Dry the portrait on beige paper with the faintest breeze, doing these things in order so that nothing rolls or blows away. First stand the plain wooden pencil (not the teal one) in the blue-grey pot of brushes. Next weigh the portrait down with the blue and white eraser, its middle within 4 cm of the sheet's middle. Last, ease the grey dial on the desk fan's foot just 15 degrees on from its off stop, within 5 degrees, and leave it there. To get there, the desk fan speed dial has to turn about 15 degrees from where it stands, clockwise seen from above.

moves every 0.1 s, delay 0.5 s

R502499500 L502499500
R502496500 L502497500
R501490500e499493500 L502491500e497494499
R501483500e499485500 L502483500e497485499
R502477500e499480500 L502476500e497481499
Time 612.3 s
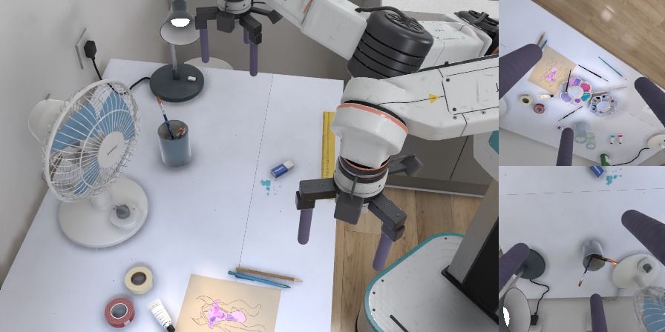C549 R493705503500600500560500420116e556640428 L537685371500600500560500420116e635605375

R503472500e500479500 L502473500e497481499
R502473500e500479500 L502474500e497481499
R501478499e499481500 L501478499e497482499
R501480499e499482500 L501480499e496483499
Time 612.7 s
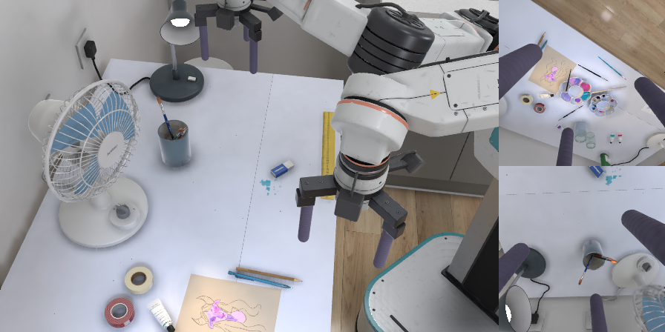C549 R493702503500600500560500420116e556638428 L537682372500600500560500420116e635603375

R501479500e499482500 L501480500e497482499
R501479500e499482500 L502479500e497482499
R502480500e498483500 L502480500e497482499
R502485500e497485499 L502485500e496483498
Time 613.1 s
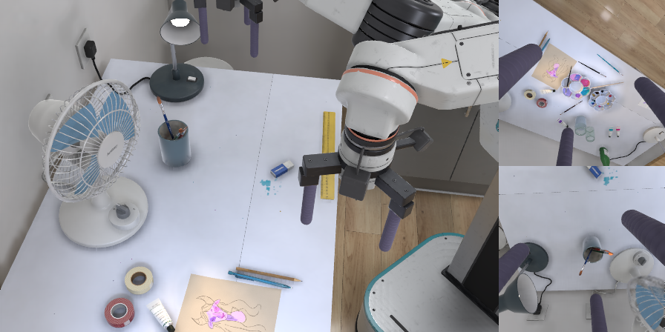C549 R493691503500600500560500420116e556628428 L538671372500600500560500420116e636594375

R502492500 L502493500e496491498
hold
hold
hold
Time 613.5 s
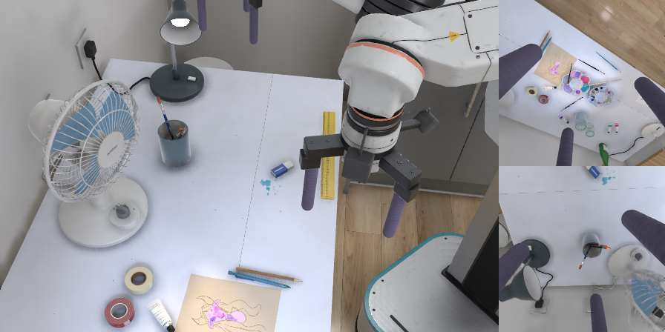C549 R493682503500600500560500420116e556619428 L537662371500600500560500420116e635585375

hold
R504506492500497500492 L509498491
R505517482500493500475 L516498481
R506527470500489501500 L522498472
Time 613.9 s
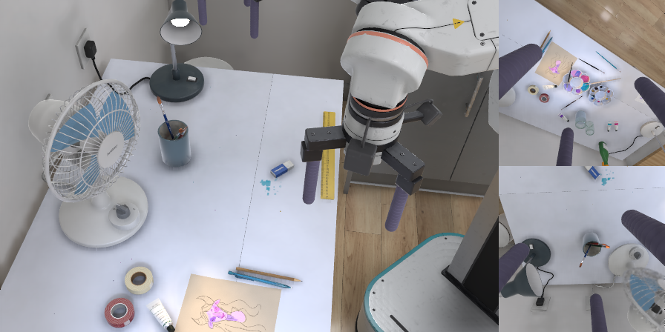C549 R493680503500600500560500420116e556615428 L537660372500600500560500420116e635580375

R507531466500487501500 L524499470
R506521477500491500500e511505489 L517499480
Re506487502
Re504479509
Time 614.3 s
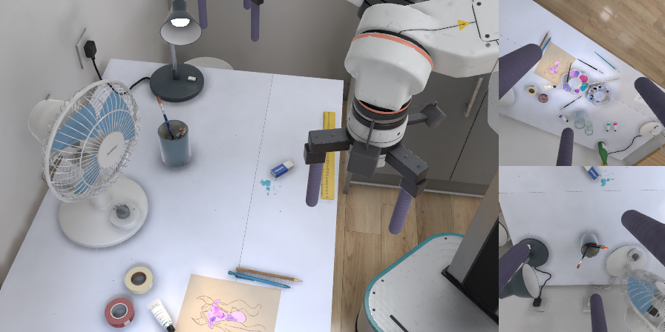C549 R493681502500600500562500421116e556615427 L538660370500600499560499420116e636579374

Re505478510
Re505479510
Re505480510
Re505481511
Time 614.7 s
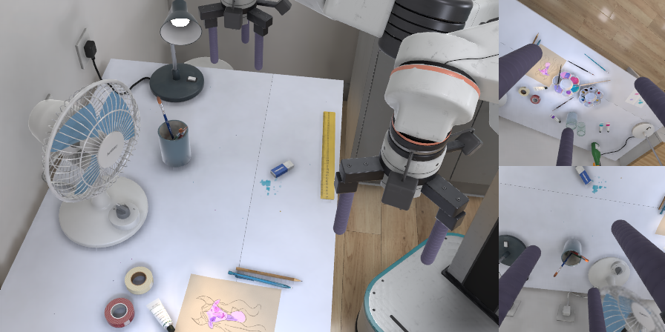C549 R495693489500600500574500432091e562620419 L547660359500600500560500420116e644576369

Re504481513
Re504481514
Re504481514
Re504482515
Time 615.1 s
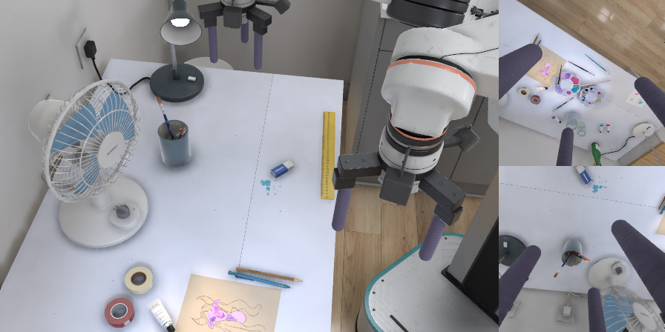C549 R495693491500600499573500432091e565610424 L546659360500600500560499420116e643576369

Re504482516 L502499500
Re504483516
R502504494500498500483e504487512 L504499497
R505520478500492500500e504499499 L509499490
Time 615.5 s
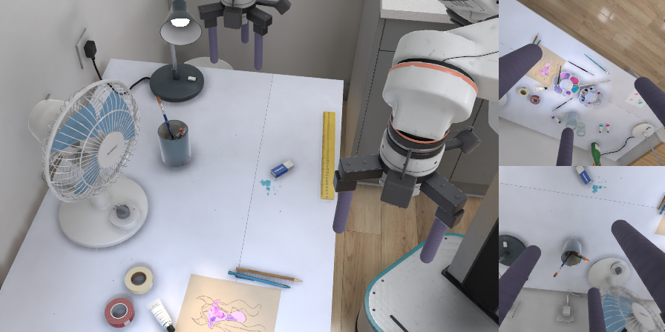C549 R495693490500600500573500432091e567601429 L547659359500600500560500420116e643577369

R507534464500486500468e503509486 L512499486
R508539458500484501500e502513482 L509499489
R508540459500484501476e501514483
R508541460500484500500e499513487
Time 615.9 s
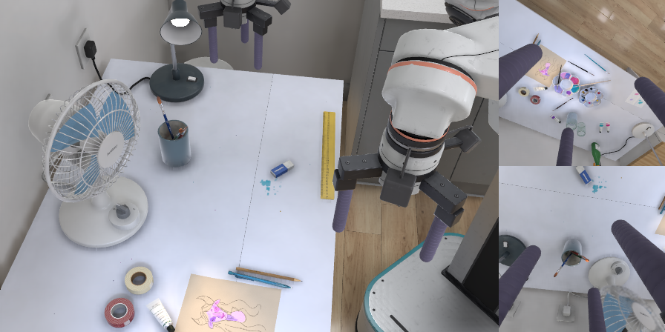C549 R495693490500600500574500432091e569592437 L547659360500600500560500420116e643576369

R507541461500484500489e496507496
R507540461500484501500e493506499
R507540460499484501491e489506502
R508540459499484501500e488511498
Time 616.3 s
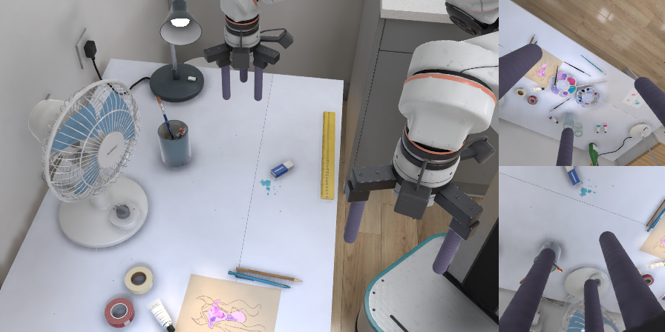C549 R498708475500600500586500449053e571594433 L550659355500600500560500420116e646576367

R508540459499484500495e489519491
R507540459500483500500e491524486
R507540459500484501496e491526486
R508540460500484501500e490526488
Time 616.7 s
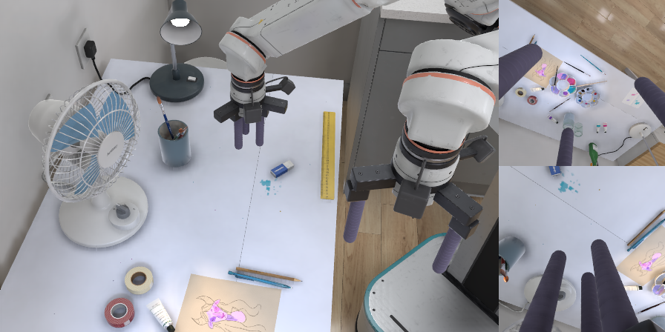C549 R500727457500600501596500472030e570598430 L550659356500600500560500420116e646576367

R508539461499484501495e485526493
R507539461499484500500e486527493
R506536464499485500500e491530489
R506529471499489501500e495527489
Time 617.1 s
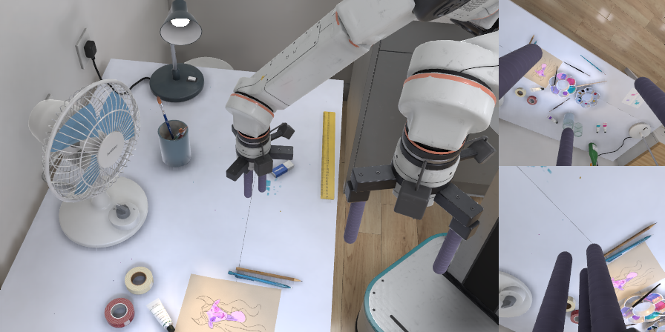C549 R503746439500600501600500497018e566605427 L550659355500600500560500420116e646576367

R504519481500492501500e498519492
R503508491
R501500498499499501503
L501499501
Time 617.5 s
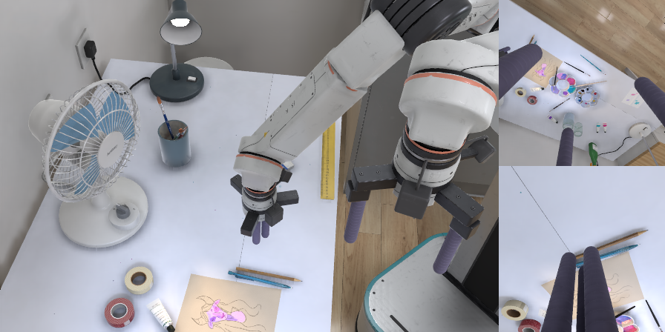C549 R506764421501600500598499521012e561616422 L550659355500600500560500420116e646576367

hold
R501499500500500500495
R501499500
hold
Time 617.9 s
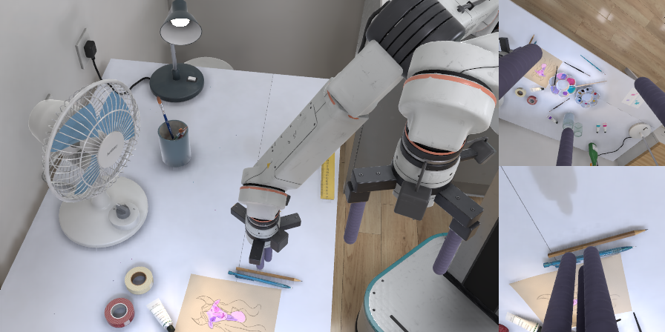C549 R507771414500600501595500531012e560624419 L550659355500600500560500420116e646576367

R501499501
hold
hold
hold
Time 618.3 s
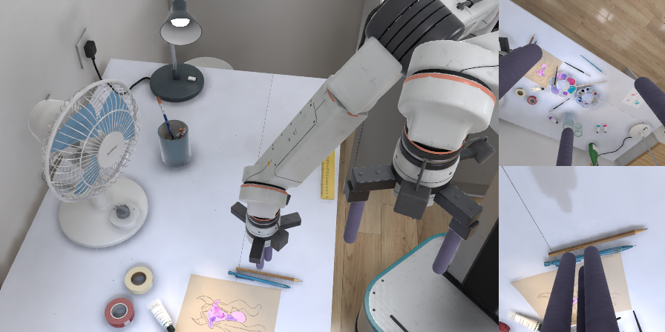C549 R507771414500600500595501531011e560623419 L550659355500600500560500420116e646576367

R501498501 L502498501
L503498501
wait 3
R501511499500500500489
R501521499
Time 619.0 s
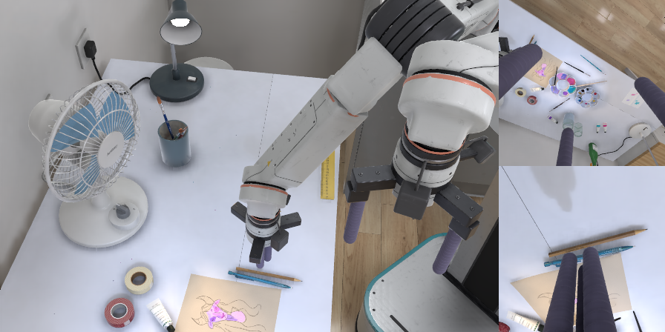C549 R507771414500600500595500531010e560623419 L550659355500600500560500420116e646576367

R501522500
R500516500
R501509502
R502503503
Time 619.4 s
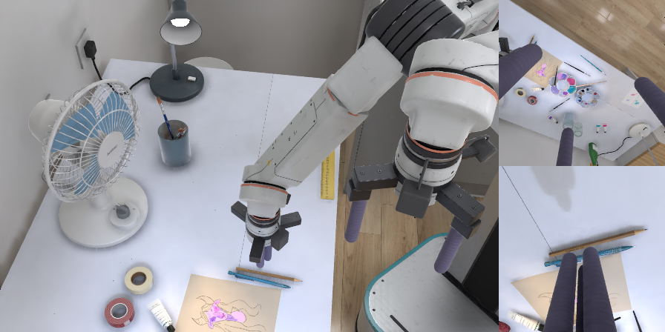C549 R507771414499600500595501531010e560623419 L550659356500600500560500420116e647575367

R502502502
R501503501
R501504501
hold
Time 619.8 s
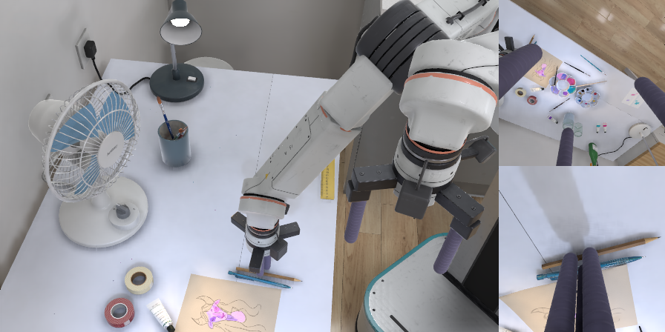C549 R507780414500600500595500531009e557630418 L550659355500600500560500420116e647575367

hold
hold
hold
R510500500
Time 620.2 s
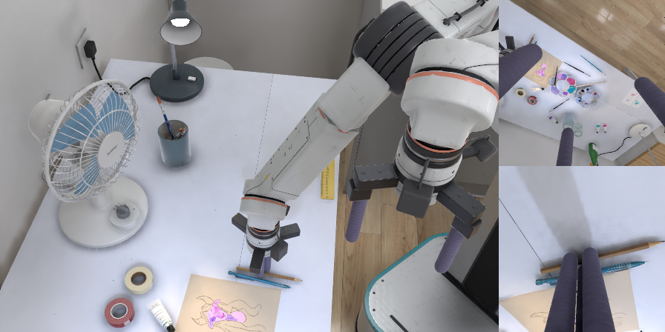C549 R508781415499600500595501531009e556631419 L550659356500600500560500420116e647575367

R521500500e504496498
R530501499e506495497
R534501499e507493497
R537501500e508493497
R537502500e507495497
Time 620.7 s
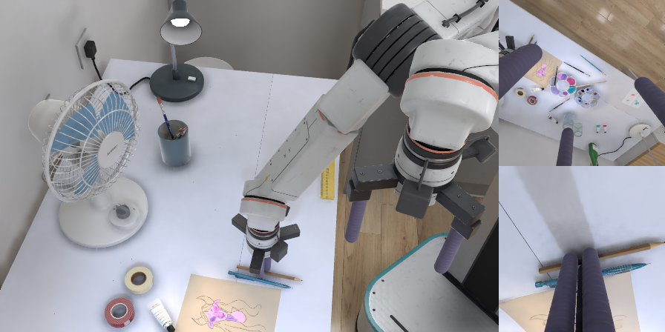C549 R508782415499600500595501530009e556632419 L550659355500600500560500420116e647575367

R537501499e506495498
R536501499e504495499
R535501500
R533502500
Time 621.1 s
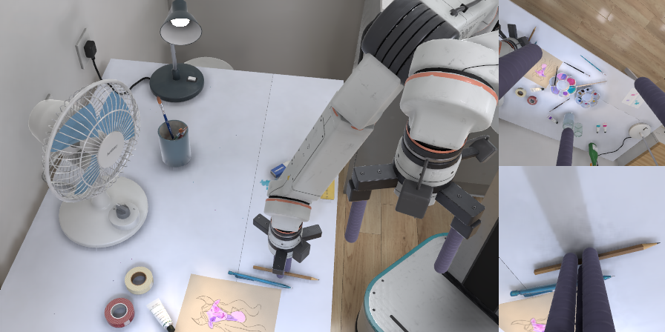C549 R519781414499600500595501531009e559627418 L550659356500600500560500420116e647575367

R526501500
R519501501
R510502501
hold
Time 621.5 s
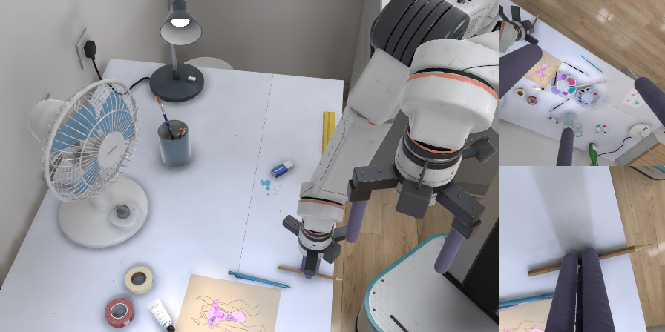C549 R536782414499600500595501531009e561623418 L550659355500600500560500420116e646575367

hold
hold
hold
hold
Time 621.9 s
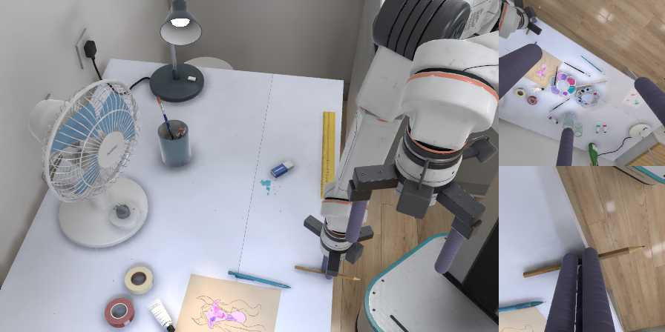C549 R546782414499600500595501531009e561621419 L550659355500600500560500420116e646575367

hold
Re508504492
R500501500500500500513
R500499500
hold
R499498501
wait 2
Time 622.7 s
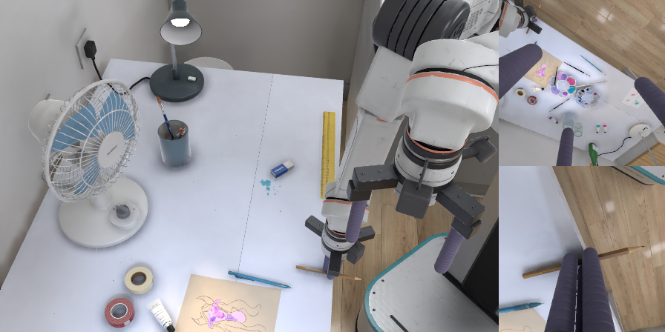C549 R546782414500600500595500531009e562621419 L550659355500600500560500420116e646575367

R502500500500500501500
R506501499501500505500
R510501499502500509500
R512501500503500512500e487504508
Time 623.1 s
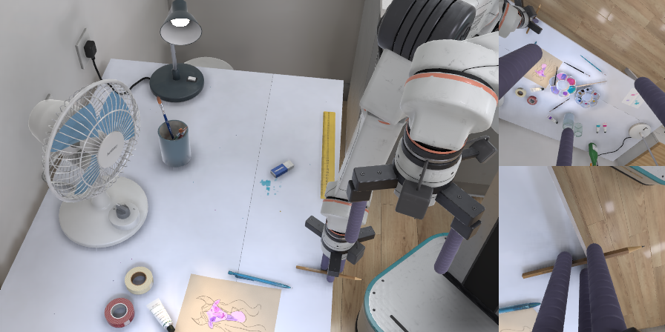C549 R546782414500600500595500531022e563621418 L550659355500600500560500420116e646575367

R514501500503500513500e493507502
R515500499503500514500e509509489
R511502498503500517500e517515481
R505506500504500519500e516523479
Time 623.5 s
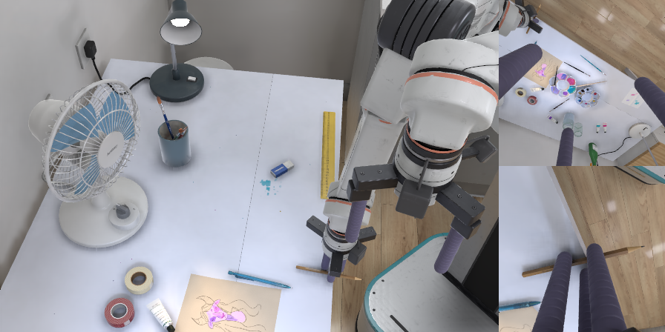C549 R547782413497600501595503531022e563621418 L550659355500600500560500420116e647575367

R501507501504500518500e510526483
R498506501503500515478e505524488
R497504502502500510500e502517493
hold
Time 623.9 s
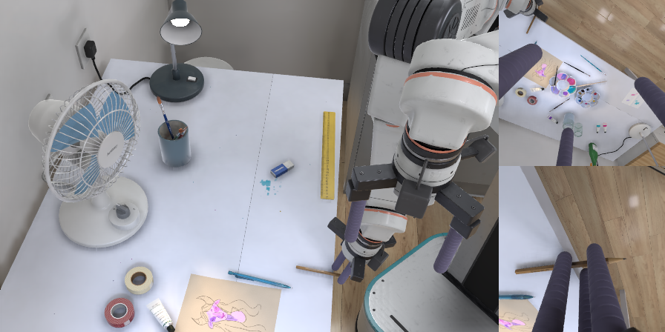C549 R552782413481598504594517531022e561622419 L550659356500600500560500420116e647575367

hold
hold
hold
R500486501502498500500e487491511
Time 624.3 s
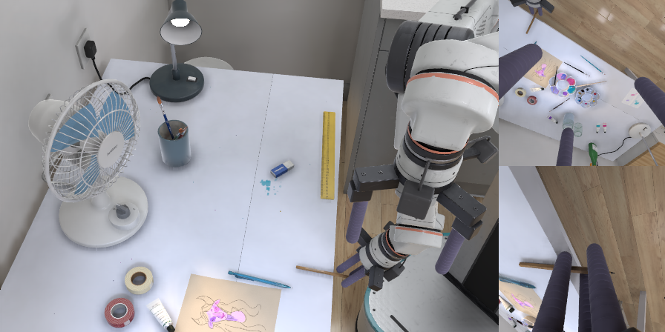C549 R553785412454588510585541533022e566632412 L550659355500600500560500420116e646576367

R499472502504494499500e477480522
R490461511508489499500e479467527
R480456521512484498500
R472456528515481498500
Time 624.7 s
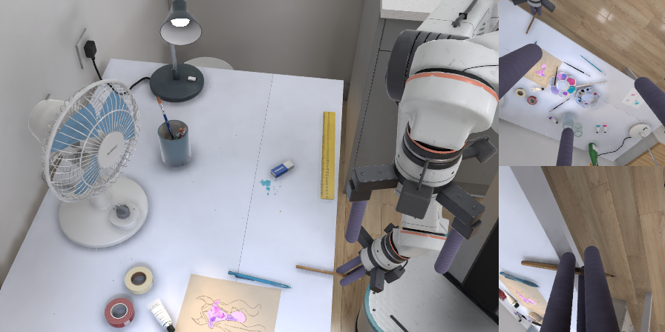C549 R553786413451586511584544533014e566634411 L550659355500600500560500420116e646576367

R467458533517479498500
R466460534517479498500e494462535
R466461532517480498500e498465534
R465463531517480498500e518465518
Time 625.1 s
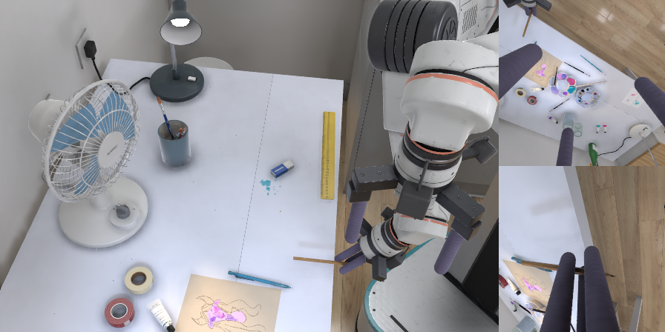C549 R550773416451586512579539547014e560625418 L550659355500600500560500420116e646575367

R466463530516480498500e534466504
R466462528516480498500e527470509
R466464528516481498500e513476519
R466468530516481498500e507481523
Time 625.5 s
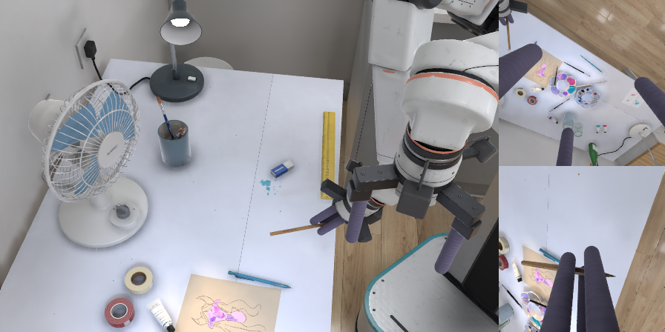C549 R537757427449585516563524574014e557606433 L550659355500600500560500420116e646575367

R466470533517480497500e505484522
R466471534518480497500e504487520
R467474535519480496500
R468476537520480496500
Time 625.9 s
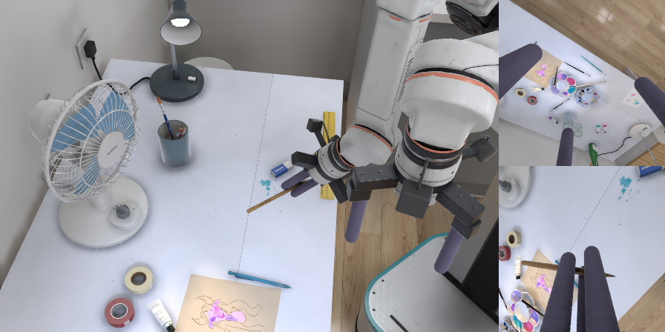C549 R522740440447582520537501593014e566591441 L550659355500600500560500420116e646575367

R467478538521479496500
R465480539522479495500
R464483539523479495500
R463486538523479495500
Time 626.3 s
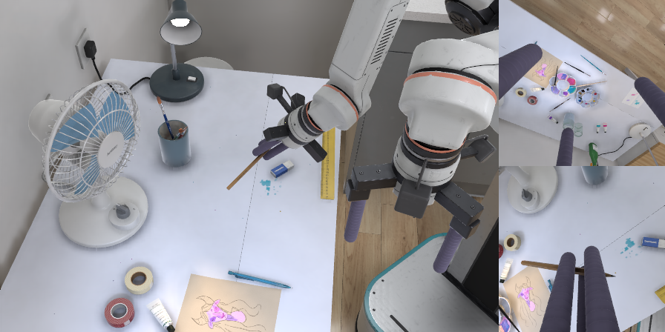C549 R504726456444579525504473596014e569583452 L550659356500600500560500420116e646575367

R463488538523479495500e483510500
R462489538523480494500e481512501
R462490537523480494500e480514501
R462491537523480495500e478516502
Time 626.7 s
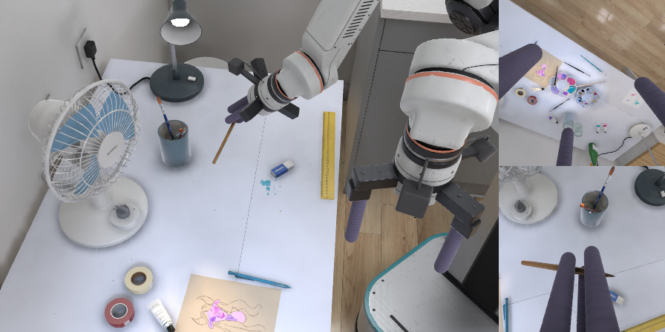C549 R488717473441575531472445579014e569580456 L550659356500600500560500420116e646575367

R463496535523480495500e473518508
R466505532521482495500e470521512
R475520524515487497500e467526512
R484532515510491498500e467530510
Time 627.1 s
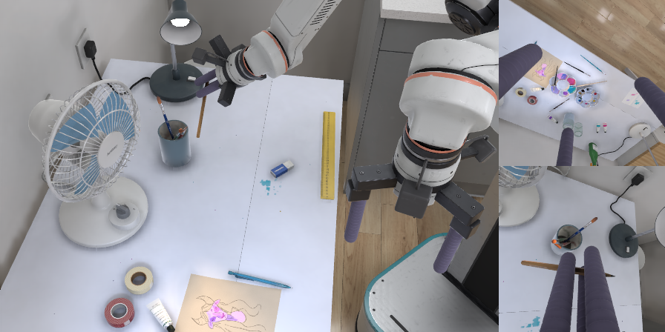C549 R471712490437569536446428543014e563584457 L550659356500600500560500420116e646575367

R491533508506495499500e472529507
R496528504504497500500
R499516501
hold
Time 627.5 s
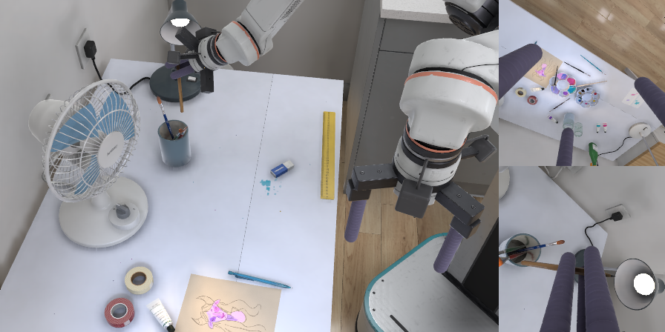C549 R455713505432562539433426502014e553591461 L550659356500600500560500420116e647576367

R502499499
hold
hold
hold
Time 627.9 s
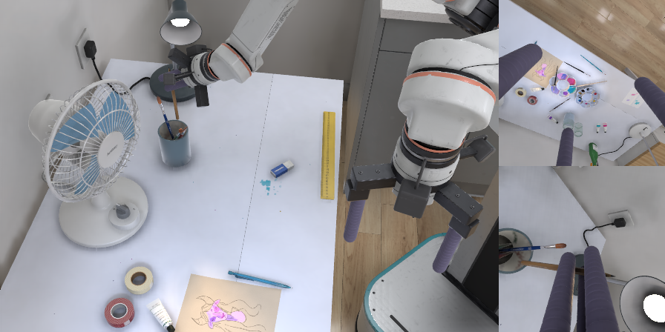C549 R451727509431560540432427491014e541602464 L550659356500600500560500420116e647576367

hold
R502498499
R502498499
hold
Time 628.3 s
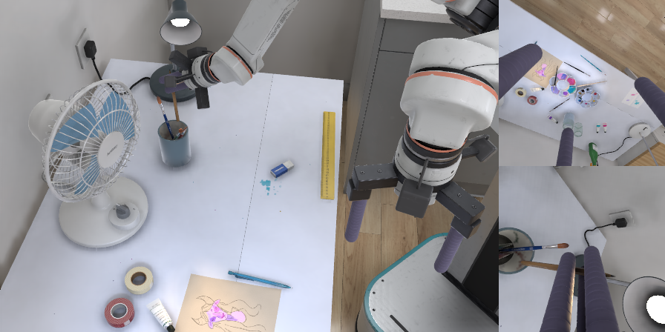C549 R451727509430560540432427491014e540603465 L550659356500600500560500420116e647575367

hold
R502509498
R503521497
R503528497
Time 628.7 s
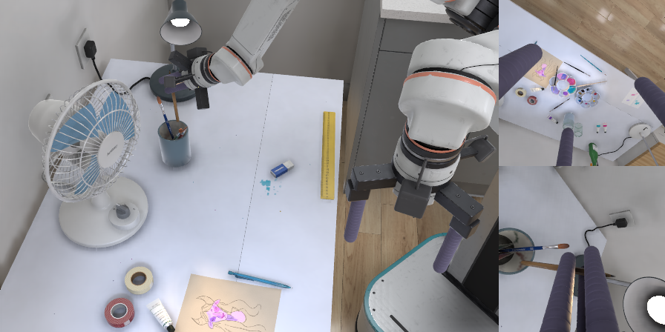C549 R451727509430560540432427491014e540603465 L550659356500600500560500420116e647576367

R503531496
R503531496
R503529495
R504523497
R503517497e492516501
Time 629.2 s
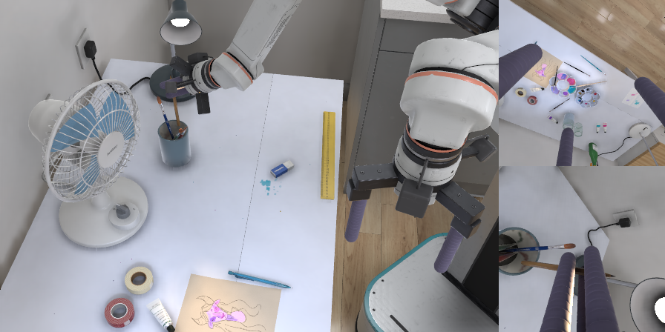C549 R451732508430560540432427491014e538607464 L550659356500600500560500420116e647576367

R503512498
R502509498
R502506499
hold
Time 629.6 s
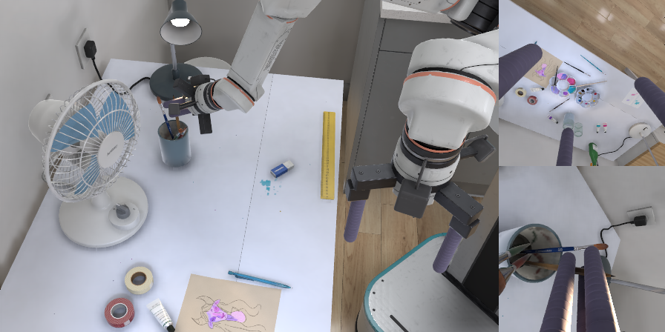C549 R452746506430560540432427491014e532618463 L550659356500600500560500420116e647576367

hold
hold
hold
hold
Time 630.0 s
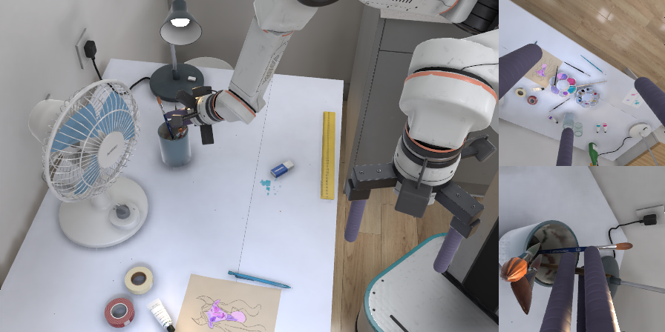C549 R452753505430560540432427491014e529623463 L550659356500600500560500420116e647575367

R501497500
hold
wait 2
R502499500500500500510
R502499500500500500508
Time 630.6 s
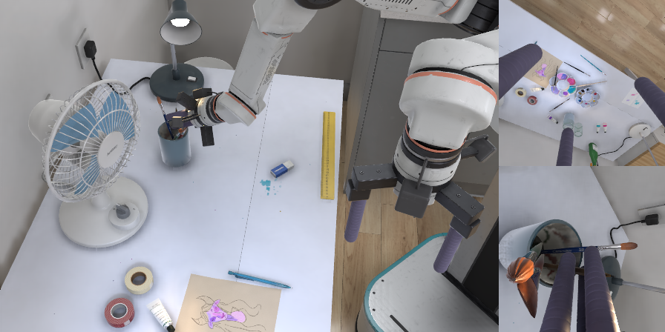C549 R452754505430560540432427491014e529624463 L550659356500600500560500420116e647575367

hold
hold
hold
hold
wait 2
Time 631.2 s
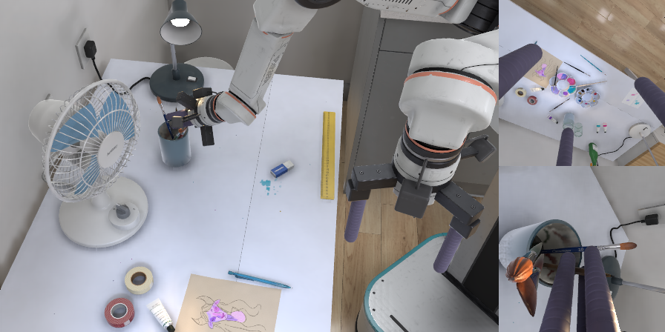C549 R452753505430560540432427491014e529624463 L550659356500600500560500420116e647575367

R502497500
R510491495
R519484490500500500503
R528480486499499498500
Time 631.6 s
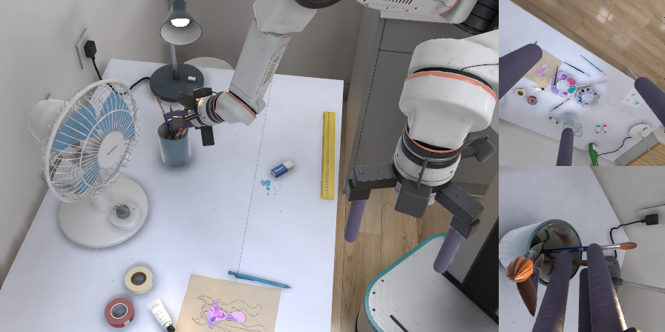C549 R452753505430560540432427491022e529624463 L550659356500600500560500420116e647575367

R536482486498499494513
R547491487494498486500e517466509
R557502489491497479510e516464523
R562511490489496475500
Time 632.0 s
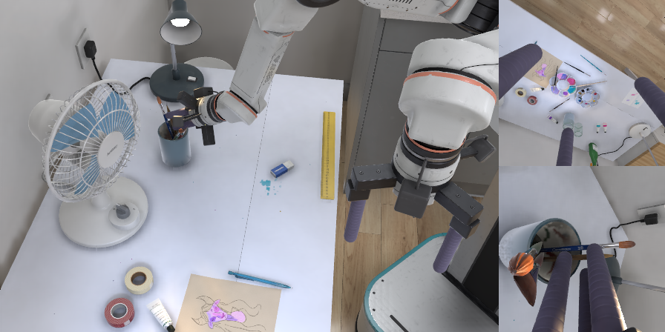C549 R453753505430560540432427491022e530622463 L550659356500600500560500420116e647575367

R563518490488495473504
R561526490488495473500e498494531
R558532490489495475500e490506533
R554536491489495477500e484517531
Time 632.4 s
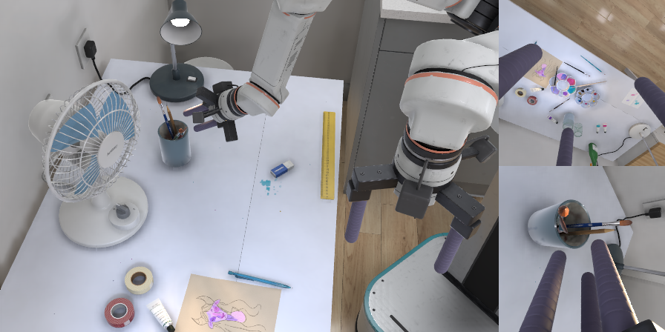C549 R466746499434566537427432492035e537608463 L550659355500600500560500420116e647575367

R550536492489496479503
R541529493491497483500
R530520495493498488500
R517510497496499494500
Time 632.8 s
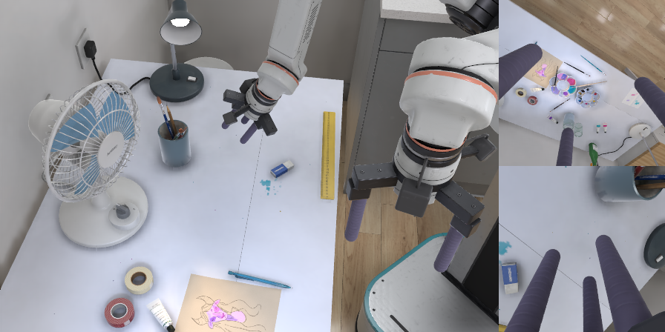C549 R496754494465592519406466495048e540599477 L550659356500600500560500420116e646576367

hold
R502499500
hold
hold
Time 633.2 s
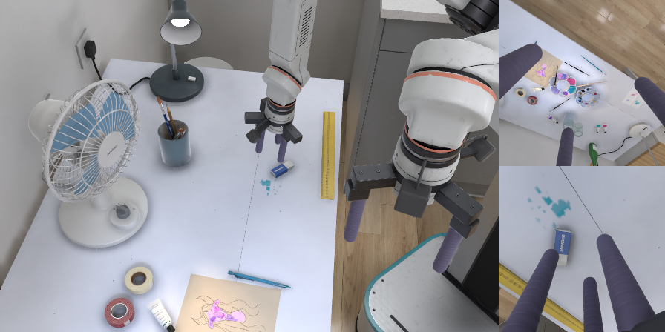C549 R516769491494600503401494491051e533607487 L550659356500600500560500420116e646576367

hold
hold
R501500500
hold
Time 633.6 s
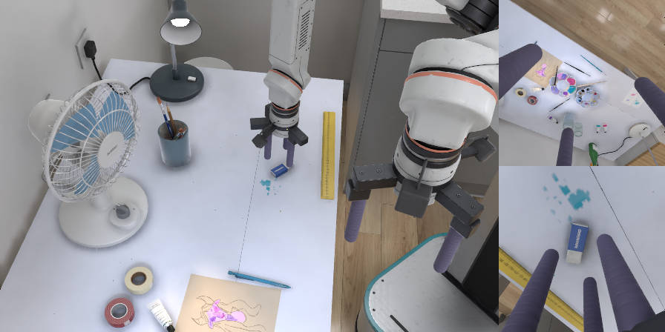C549 R521771490499600500400499490051e532610490 L550659356500600500560500420116e647576367

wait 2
R501507500500499500500
R502515500
R502516500500499500500
R502514499
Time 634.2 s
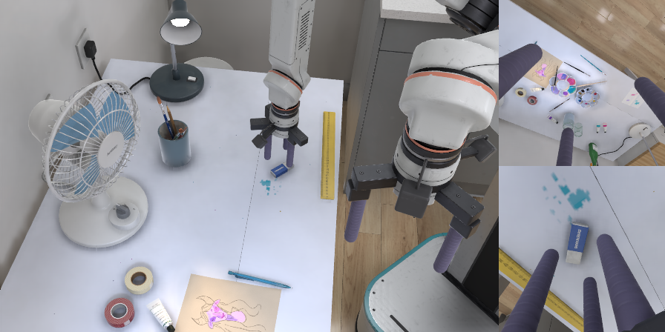C549 R521772490499600500400499491051e532610490 L550659356500600500560500420116e646576367

R501512500
R501509500
R501504500
R501500500
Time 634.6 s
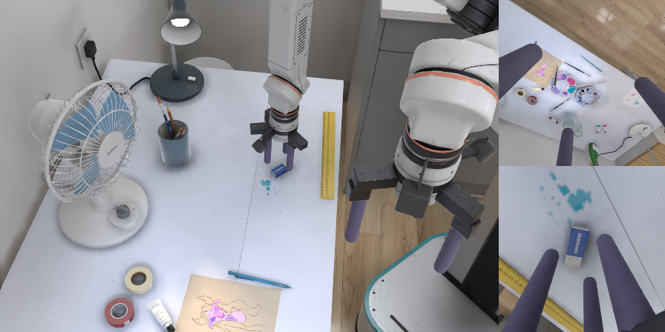C549 R521776490500600500401500490051e530614491 L550659356500600500560500420116e646576367

hold
R501499500500500500474
R501499500
hold
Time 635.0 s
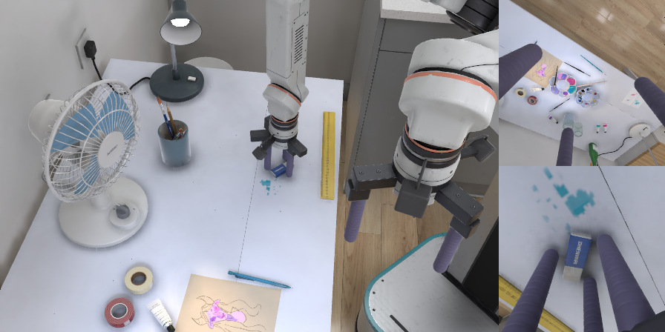C549 R521782490500600500401500489051e527619493 L550659356500600500560500420116e647576367

hold
hold
hold
R501486500
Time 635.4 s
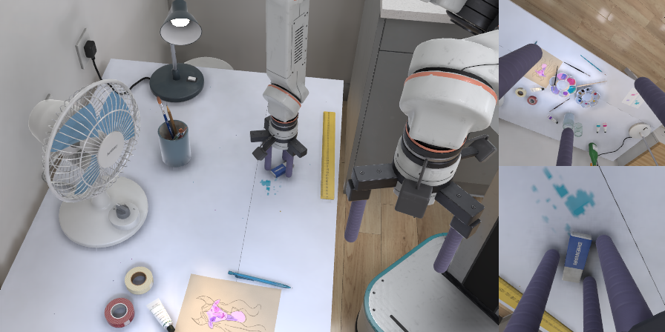C549 R521782490500600500401500489040e527620493 L550659356500600500560500420116e647576367

R501473498500499500500
R499465489500498500500
R495465478501497500500
R488477461501496500500
R484492449500495499500
R482499443500495499500
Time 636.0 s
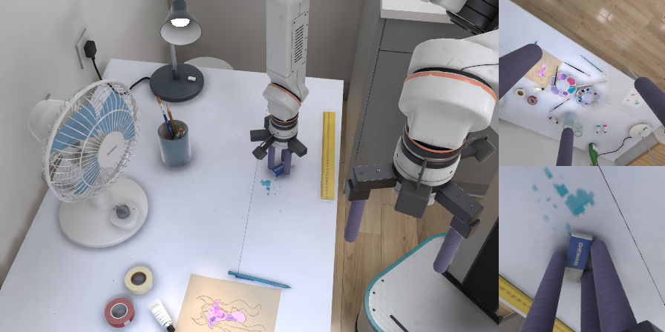C549 R521780490500600500401500489033e528618493 L550659356500600500560500420116e647576367

R482499443500495500500
R483499443499494501500
R483498444499494501500
R483498443499495500500
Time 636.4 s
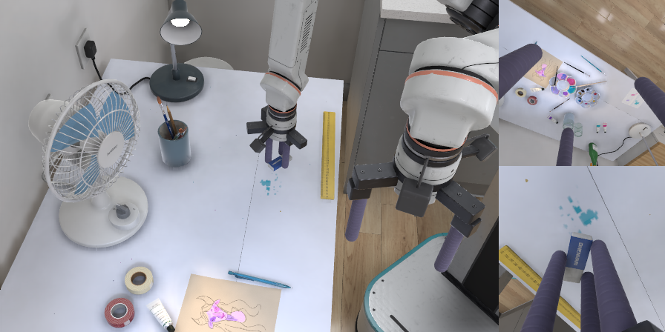C549 R518766480499600500401499485033e535606476 L550659356500600500560500420116e646576367

R483498443499495500500
R482499443500495501500
R481499444500494501500
R482498444499494500500e511524475
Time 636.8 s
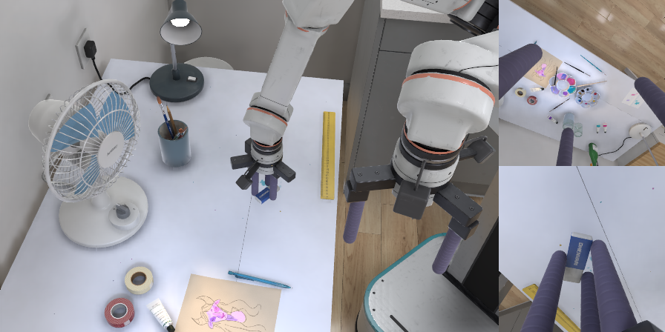C549 R509767455500600501403500476033e542610449 L550659355500600500560500420116e646576367

R482498443499495500500e508525480
R482499444499495501500
R483501446499495501500
R486511457500495501500
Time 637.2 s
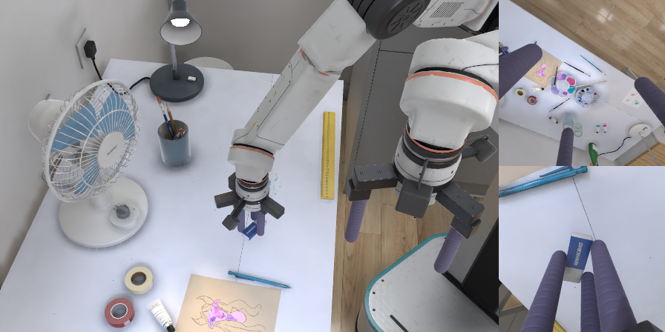C549 R501767430500600501405500469033e551617430 L550659356500600500560500420116e647575367

R490522470500496501500
R495527486
R499525497
R500519502
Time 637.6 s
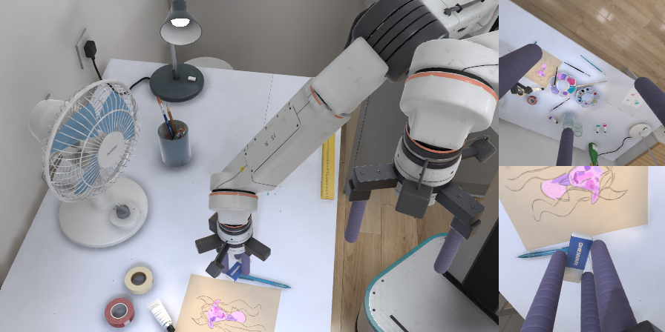C549 R494766407500600500408501462033e556628420 L550659355500600500560500420116e647575367

R500512502
R501506502
hold
hold
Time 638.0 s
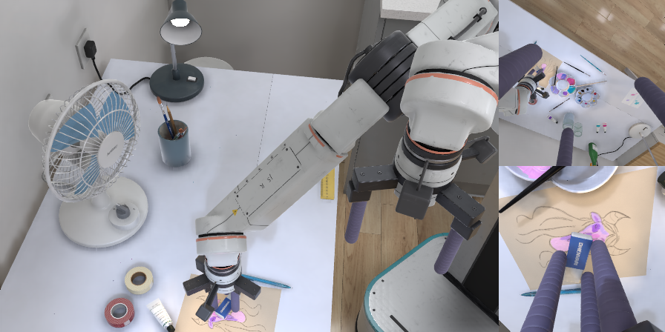C549 R489775390500600501410501456033e556643416 L550659355500600500560500420116e647575367

hold
hold
hold
R500498501
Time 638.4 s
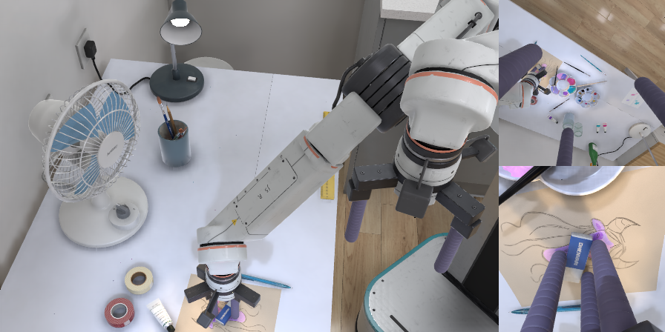C549 R488781390500600500410500456033e554648416 L550659356500600500560500420116e647575367

hold
R501498501
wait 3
R501499501500499500516
hold
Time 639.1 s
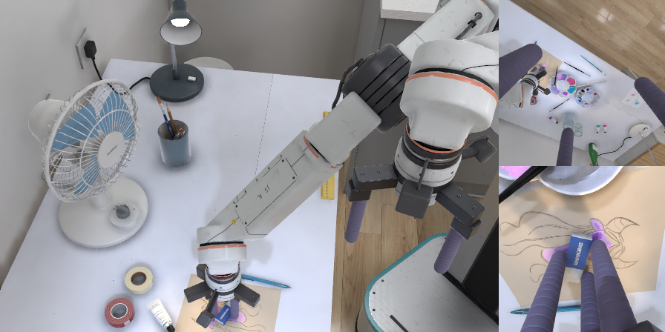C549 R488781390499600500410500456033e554648417 L550659355500600500560500420116e647575367

hold
hold
hold
hold
R501486500
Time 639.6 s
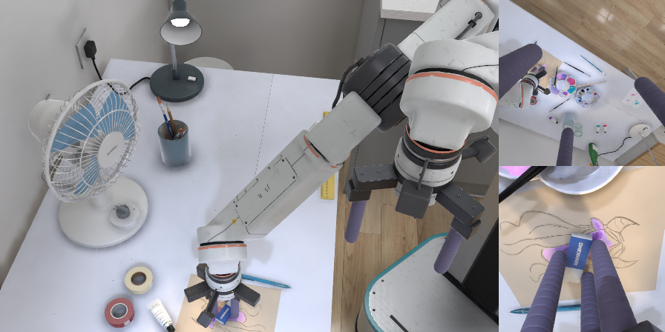C549 R488781390499600500410500456033e554648417 L550659355500600500560500420116e647575367

R500473502500501501500
R493466511499503506500
R486468522499506511503
R478478532499508516500
R474491539499510520500
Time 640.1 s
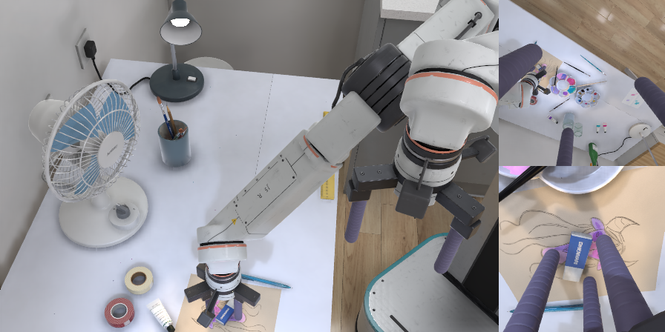C549 R488781391500600500411500455049e554648417 L550659355500600500560500420116e647575367

R473496539499510520500
R475496535499509518500
R477497532498508517500
R479497532498507517503
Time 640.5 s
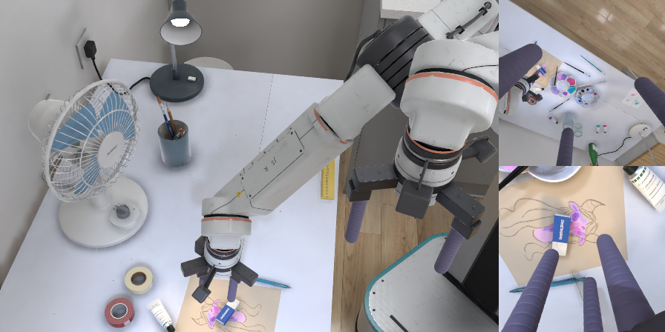C549 R485769395490600499409491460051e558635416 L550659355500600500560500420116e647575367

R481496531498507516500
R483496528497506515500
R483496527497506515500
R480495529497506516500e478508522
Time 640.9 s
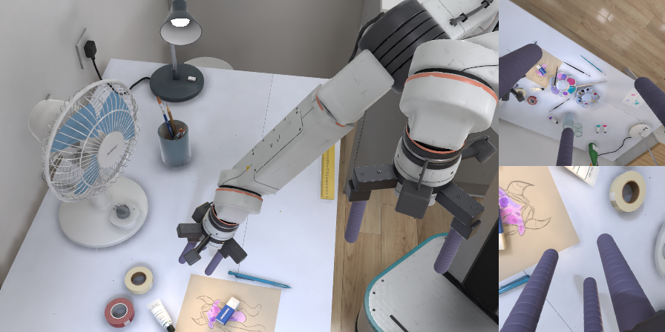C549 R472766413460592501411462475052e558629418 L550659355500600500560500420116e647575367

R478494533496506518500e482514516
R475493537495507520500e481520516
R470495534495506519500
R465497527496505516500
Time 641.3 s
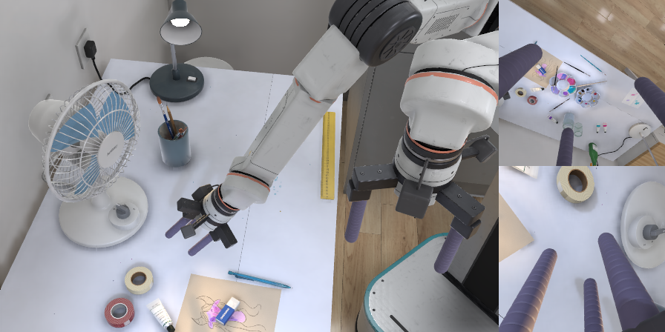C549 R463764426440580502420441486055e548626429 L550659356500600500560500420116e647575367

R466498518497503511500
R471499510498502507500
R482499504
R495498501
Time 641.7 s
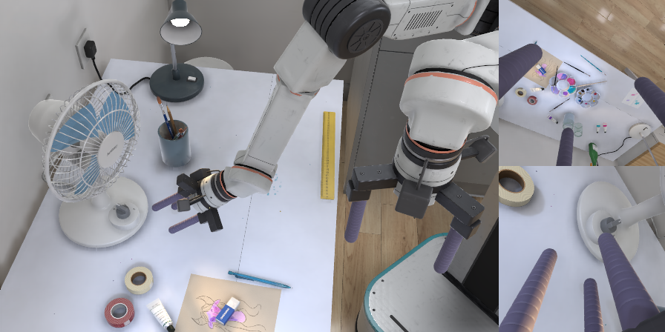C549 R454763438424564504436424496055e539630438 L550659356500600500560500420116e647575367

hold
hold
hold
hold
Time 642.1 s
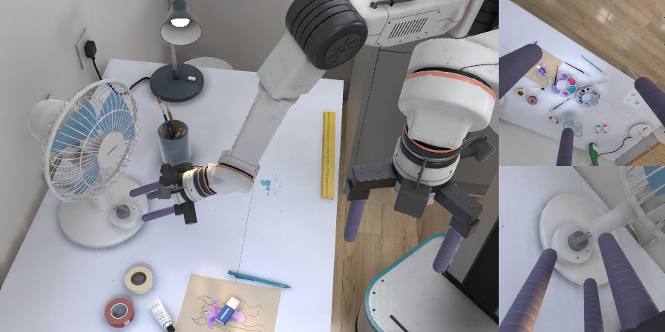C549 R439763447414551506449414503055e533639444 L550659356500600500560500420116e647575367

hold
R502499499
R502499499
hold
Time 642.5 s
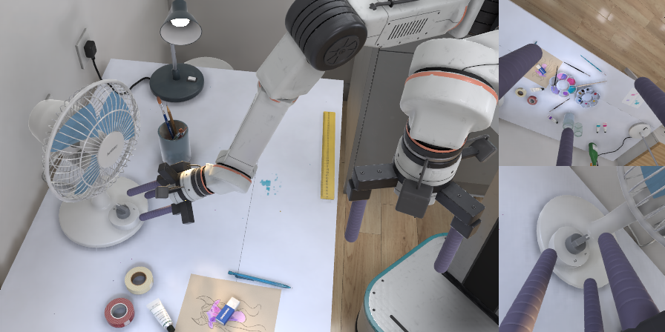C549 R437762447414550506450413503055e532640444 L550659356500600500560500420116e647575367

hold
R492501500500500500496
R484504500500500500492
R480505500
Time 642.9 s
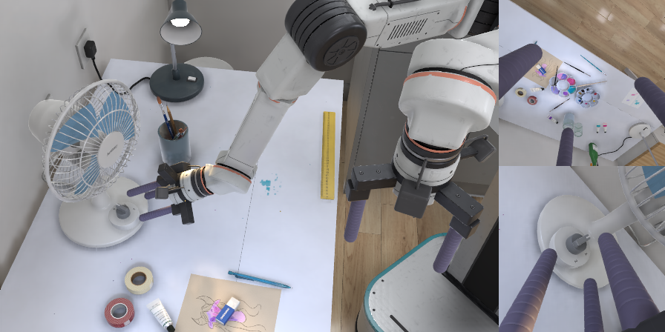C549 R437763447414550506450413503055e533640444 L550659356500600500560500420116e647575367

R481505500
R486504501
R490503501e496513505
R492502500
R493501501
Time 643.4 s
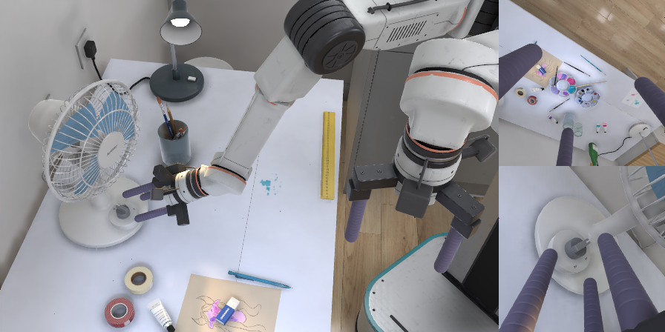C549 R434764447414550506450413503048e532643444 L550659356500600500560500420116e647575367

R497500500
R500499500
hold
R502498500500500501482
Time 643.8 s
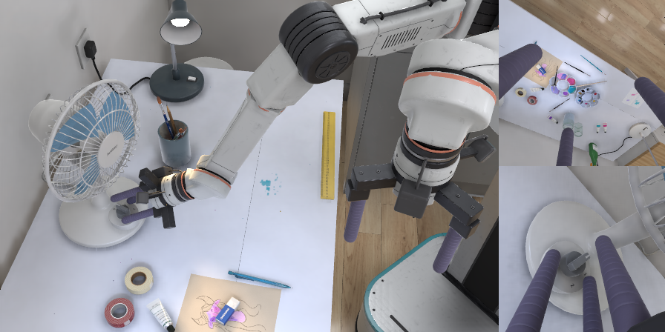C549 R426767447414550506450413503047e530649446 L550659356500600500560500420116e647575367

hold
R501498500
hold
hold
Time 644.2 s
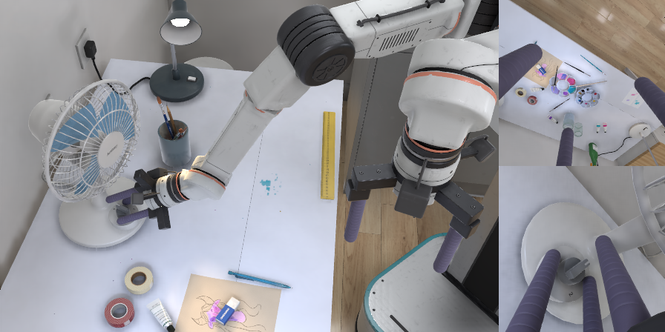C549 R424768447414550506450414503047e530651447 L550659356500600500560500420116e647575367

hold
hold
hold
hold
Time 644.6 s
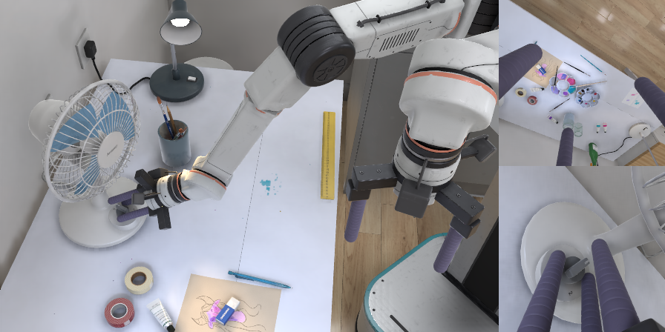C549 R424768447413550506450413503037e530651446 L550659356500600500560500420116e647575367

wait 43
R500498500500502500500
R500498500500505500500
R501498501500508501500
R501497501500510501500
R501497501500510501500
R501497501500510500500
R501497500499508500500
R501498500499506501500
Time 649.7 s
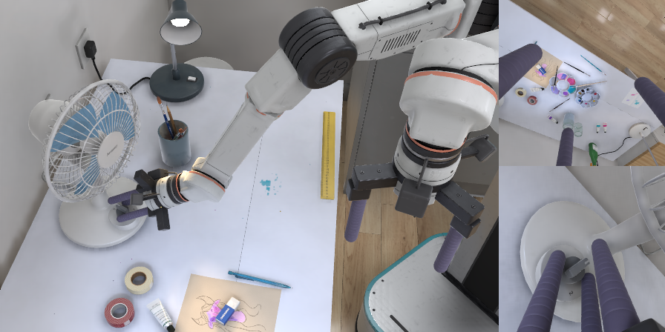C549 R424768448414550509450414505037e531652445 L550659356500600500560500420116e647575367

hold
hold
hold
hold
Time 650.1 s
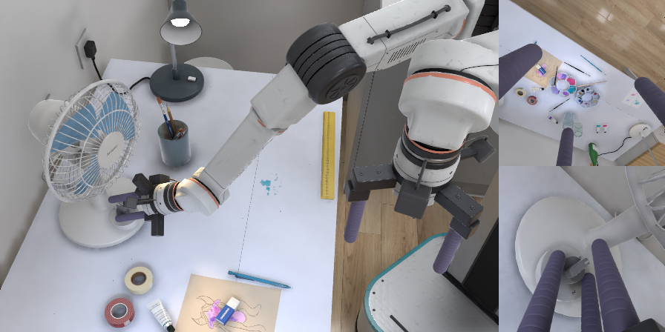C549 R424768448416550521452413512037e534655439 L550659355500600500560500420116e647575367

R501498500500500501510
hold
hold
R501498500499500500500
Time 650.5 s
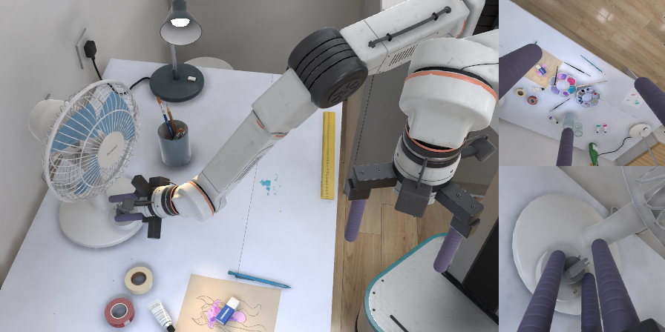C549 R424768448418550528452413515037e534656438 L550659356500600500560500420116e647575367

hold
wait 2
R508495498
R517491495500500500508
R526487491
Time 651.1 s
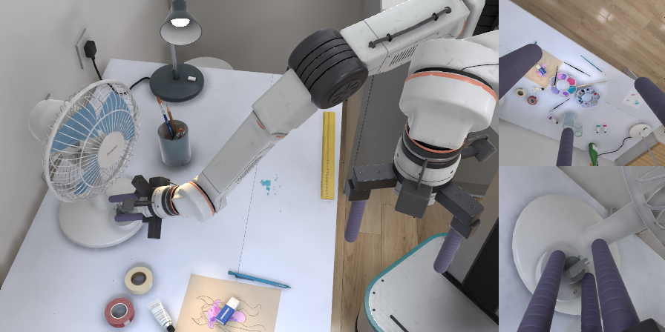C549 R424768448418550528453413516037e534656438 L550659356500600500560500420116e647575367

R534486489500500500505e511480486
R535487489e513480486
R531489490501501500500e513486486
R521492494e509491491
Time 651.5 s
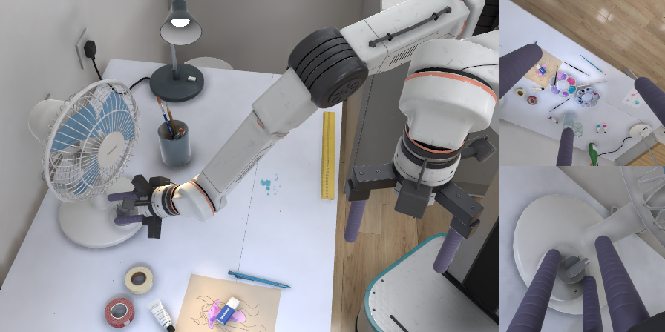C549 R425767448418550527453413516047e535655437 L550659356500600500560500420116e647575367

hold
R502499501
hold
hold
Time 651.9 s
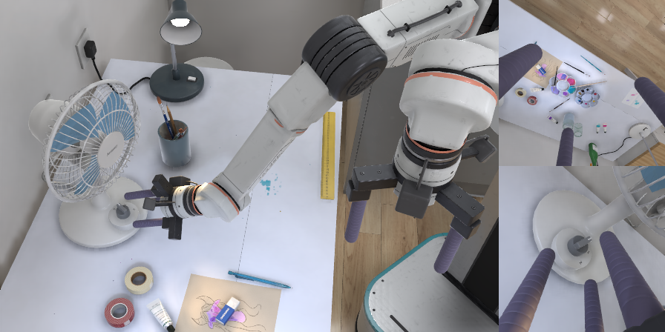C549 R438762443418550527453414516059e540645431 L550659356500600500560500420116e647575367

hold
hold
hold
hold
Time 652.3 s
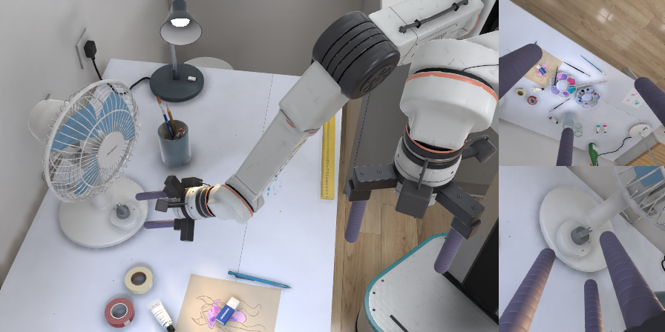C549 R443760442418550528453413516059e543642429 L550659356500600500560500420116e647575367

hold
hold
hold
hold
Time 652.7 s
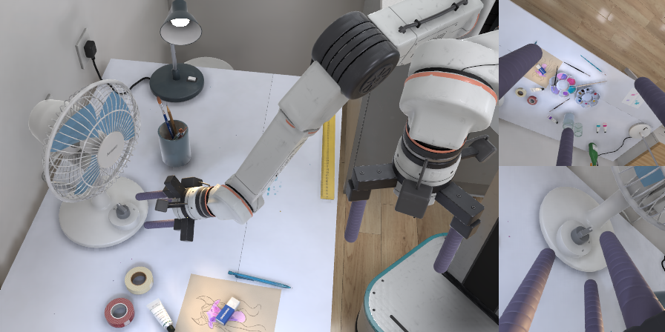C549 R443760442418550528453413516059e543642429 L550659356500600500560500420116e647575367

hold
hold
hold
hold
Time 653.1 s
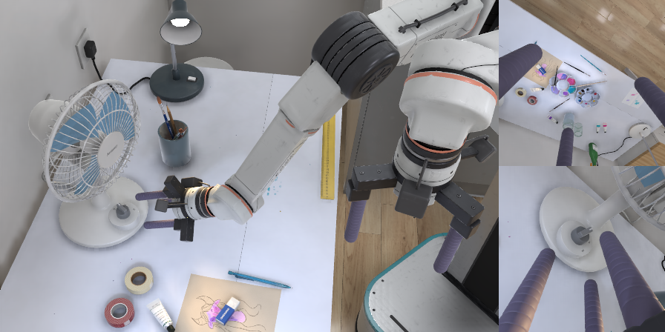C549 R443760442418550528453413516059e543642429 L550659356500600500560500420116e647575367

hold
hold
hold
hold
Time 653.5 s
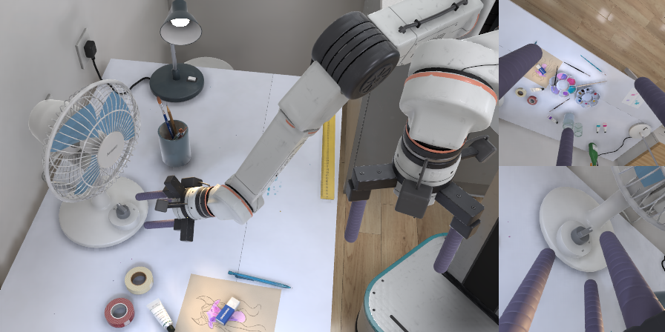C549 R443760442418550528453413516059e543642429 L550659356500600500560500420116e647575367

done
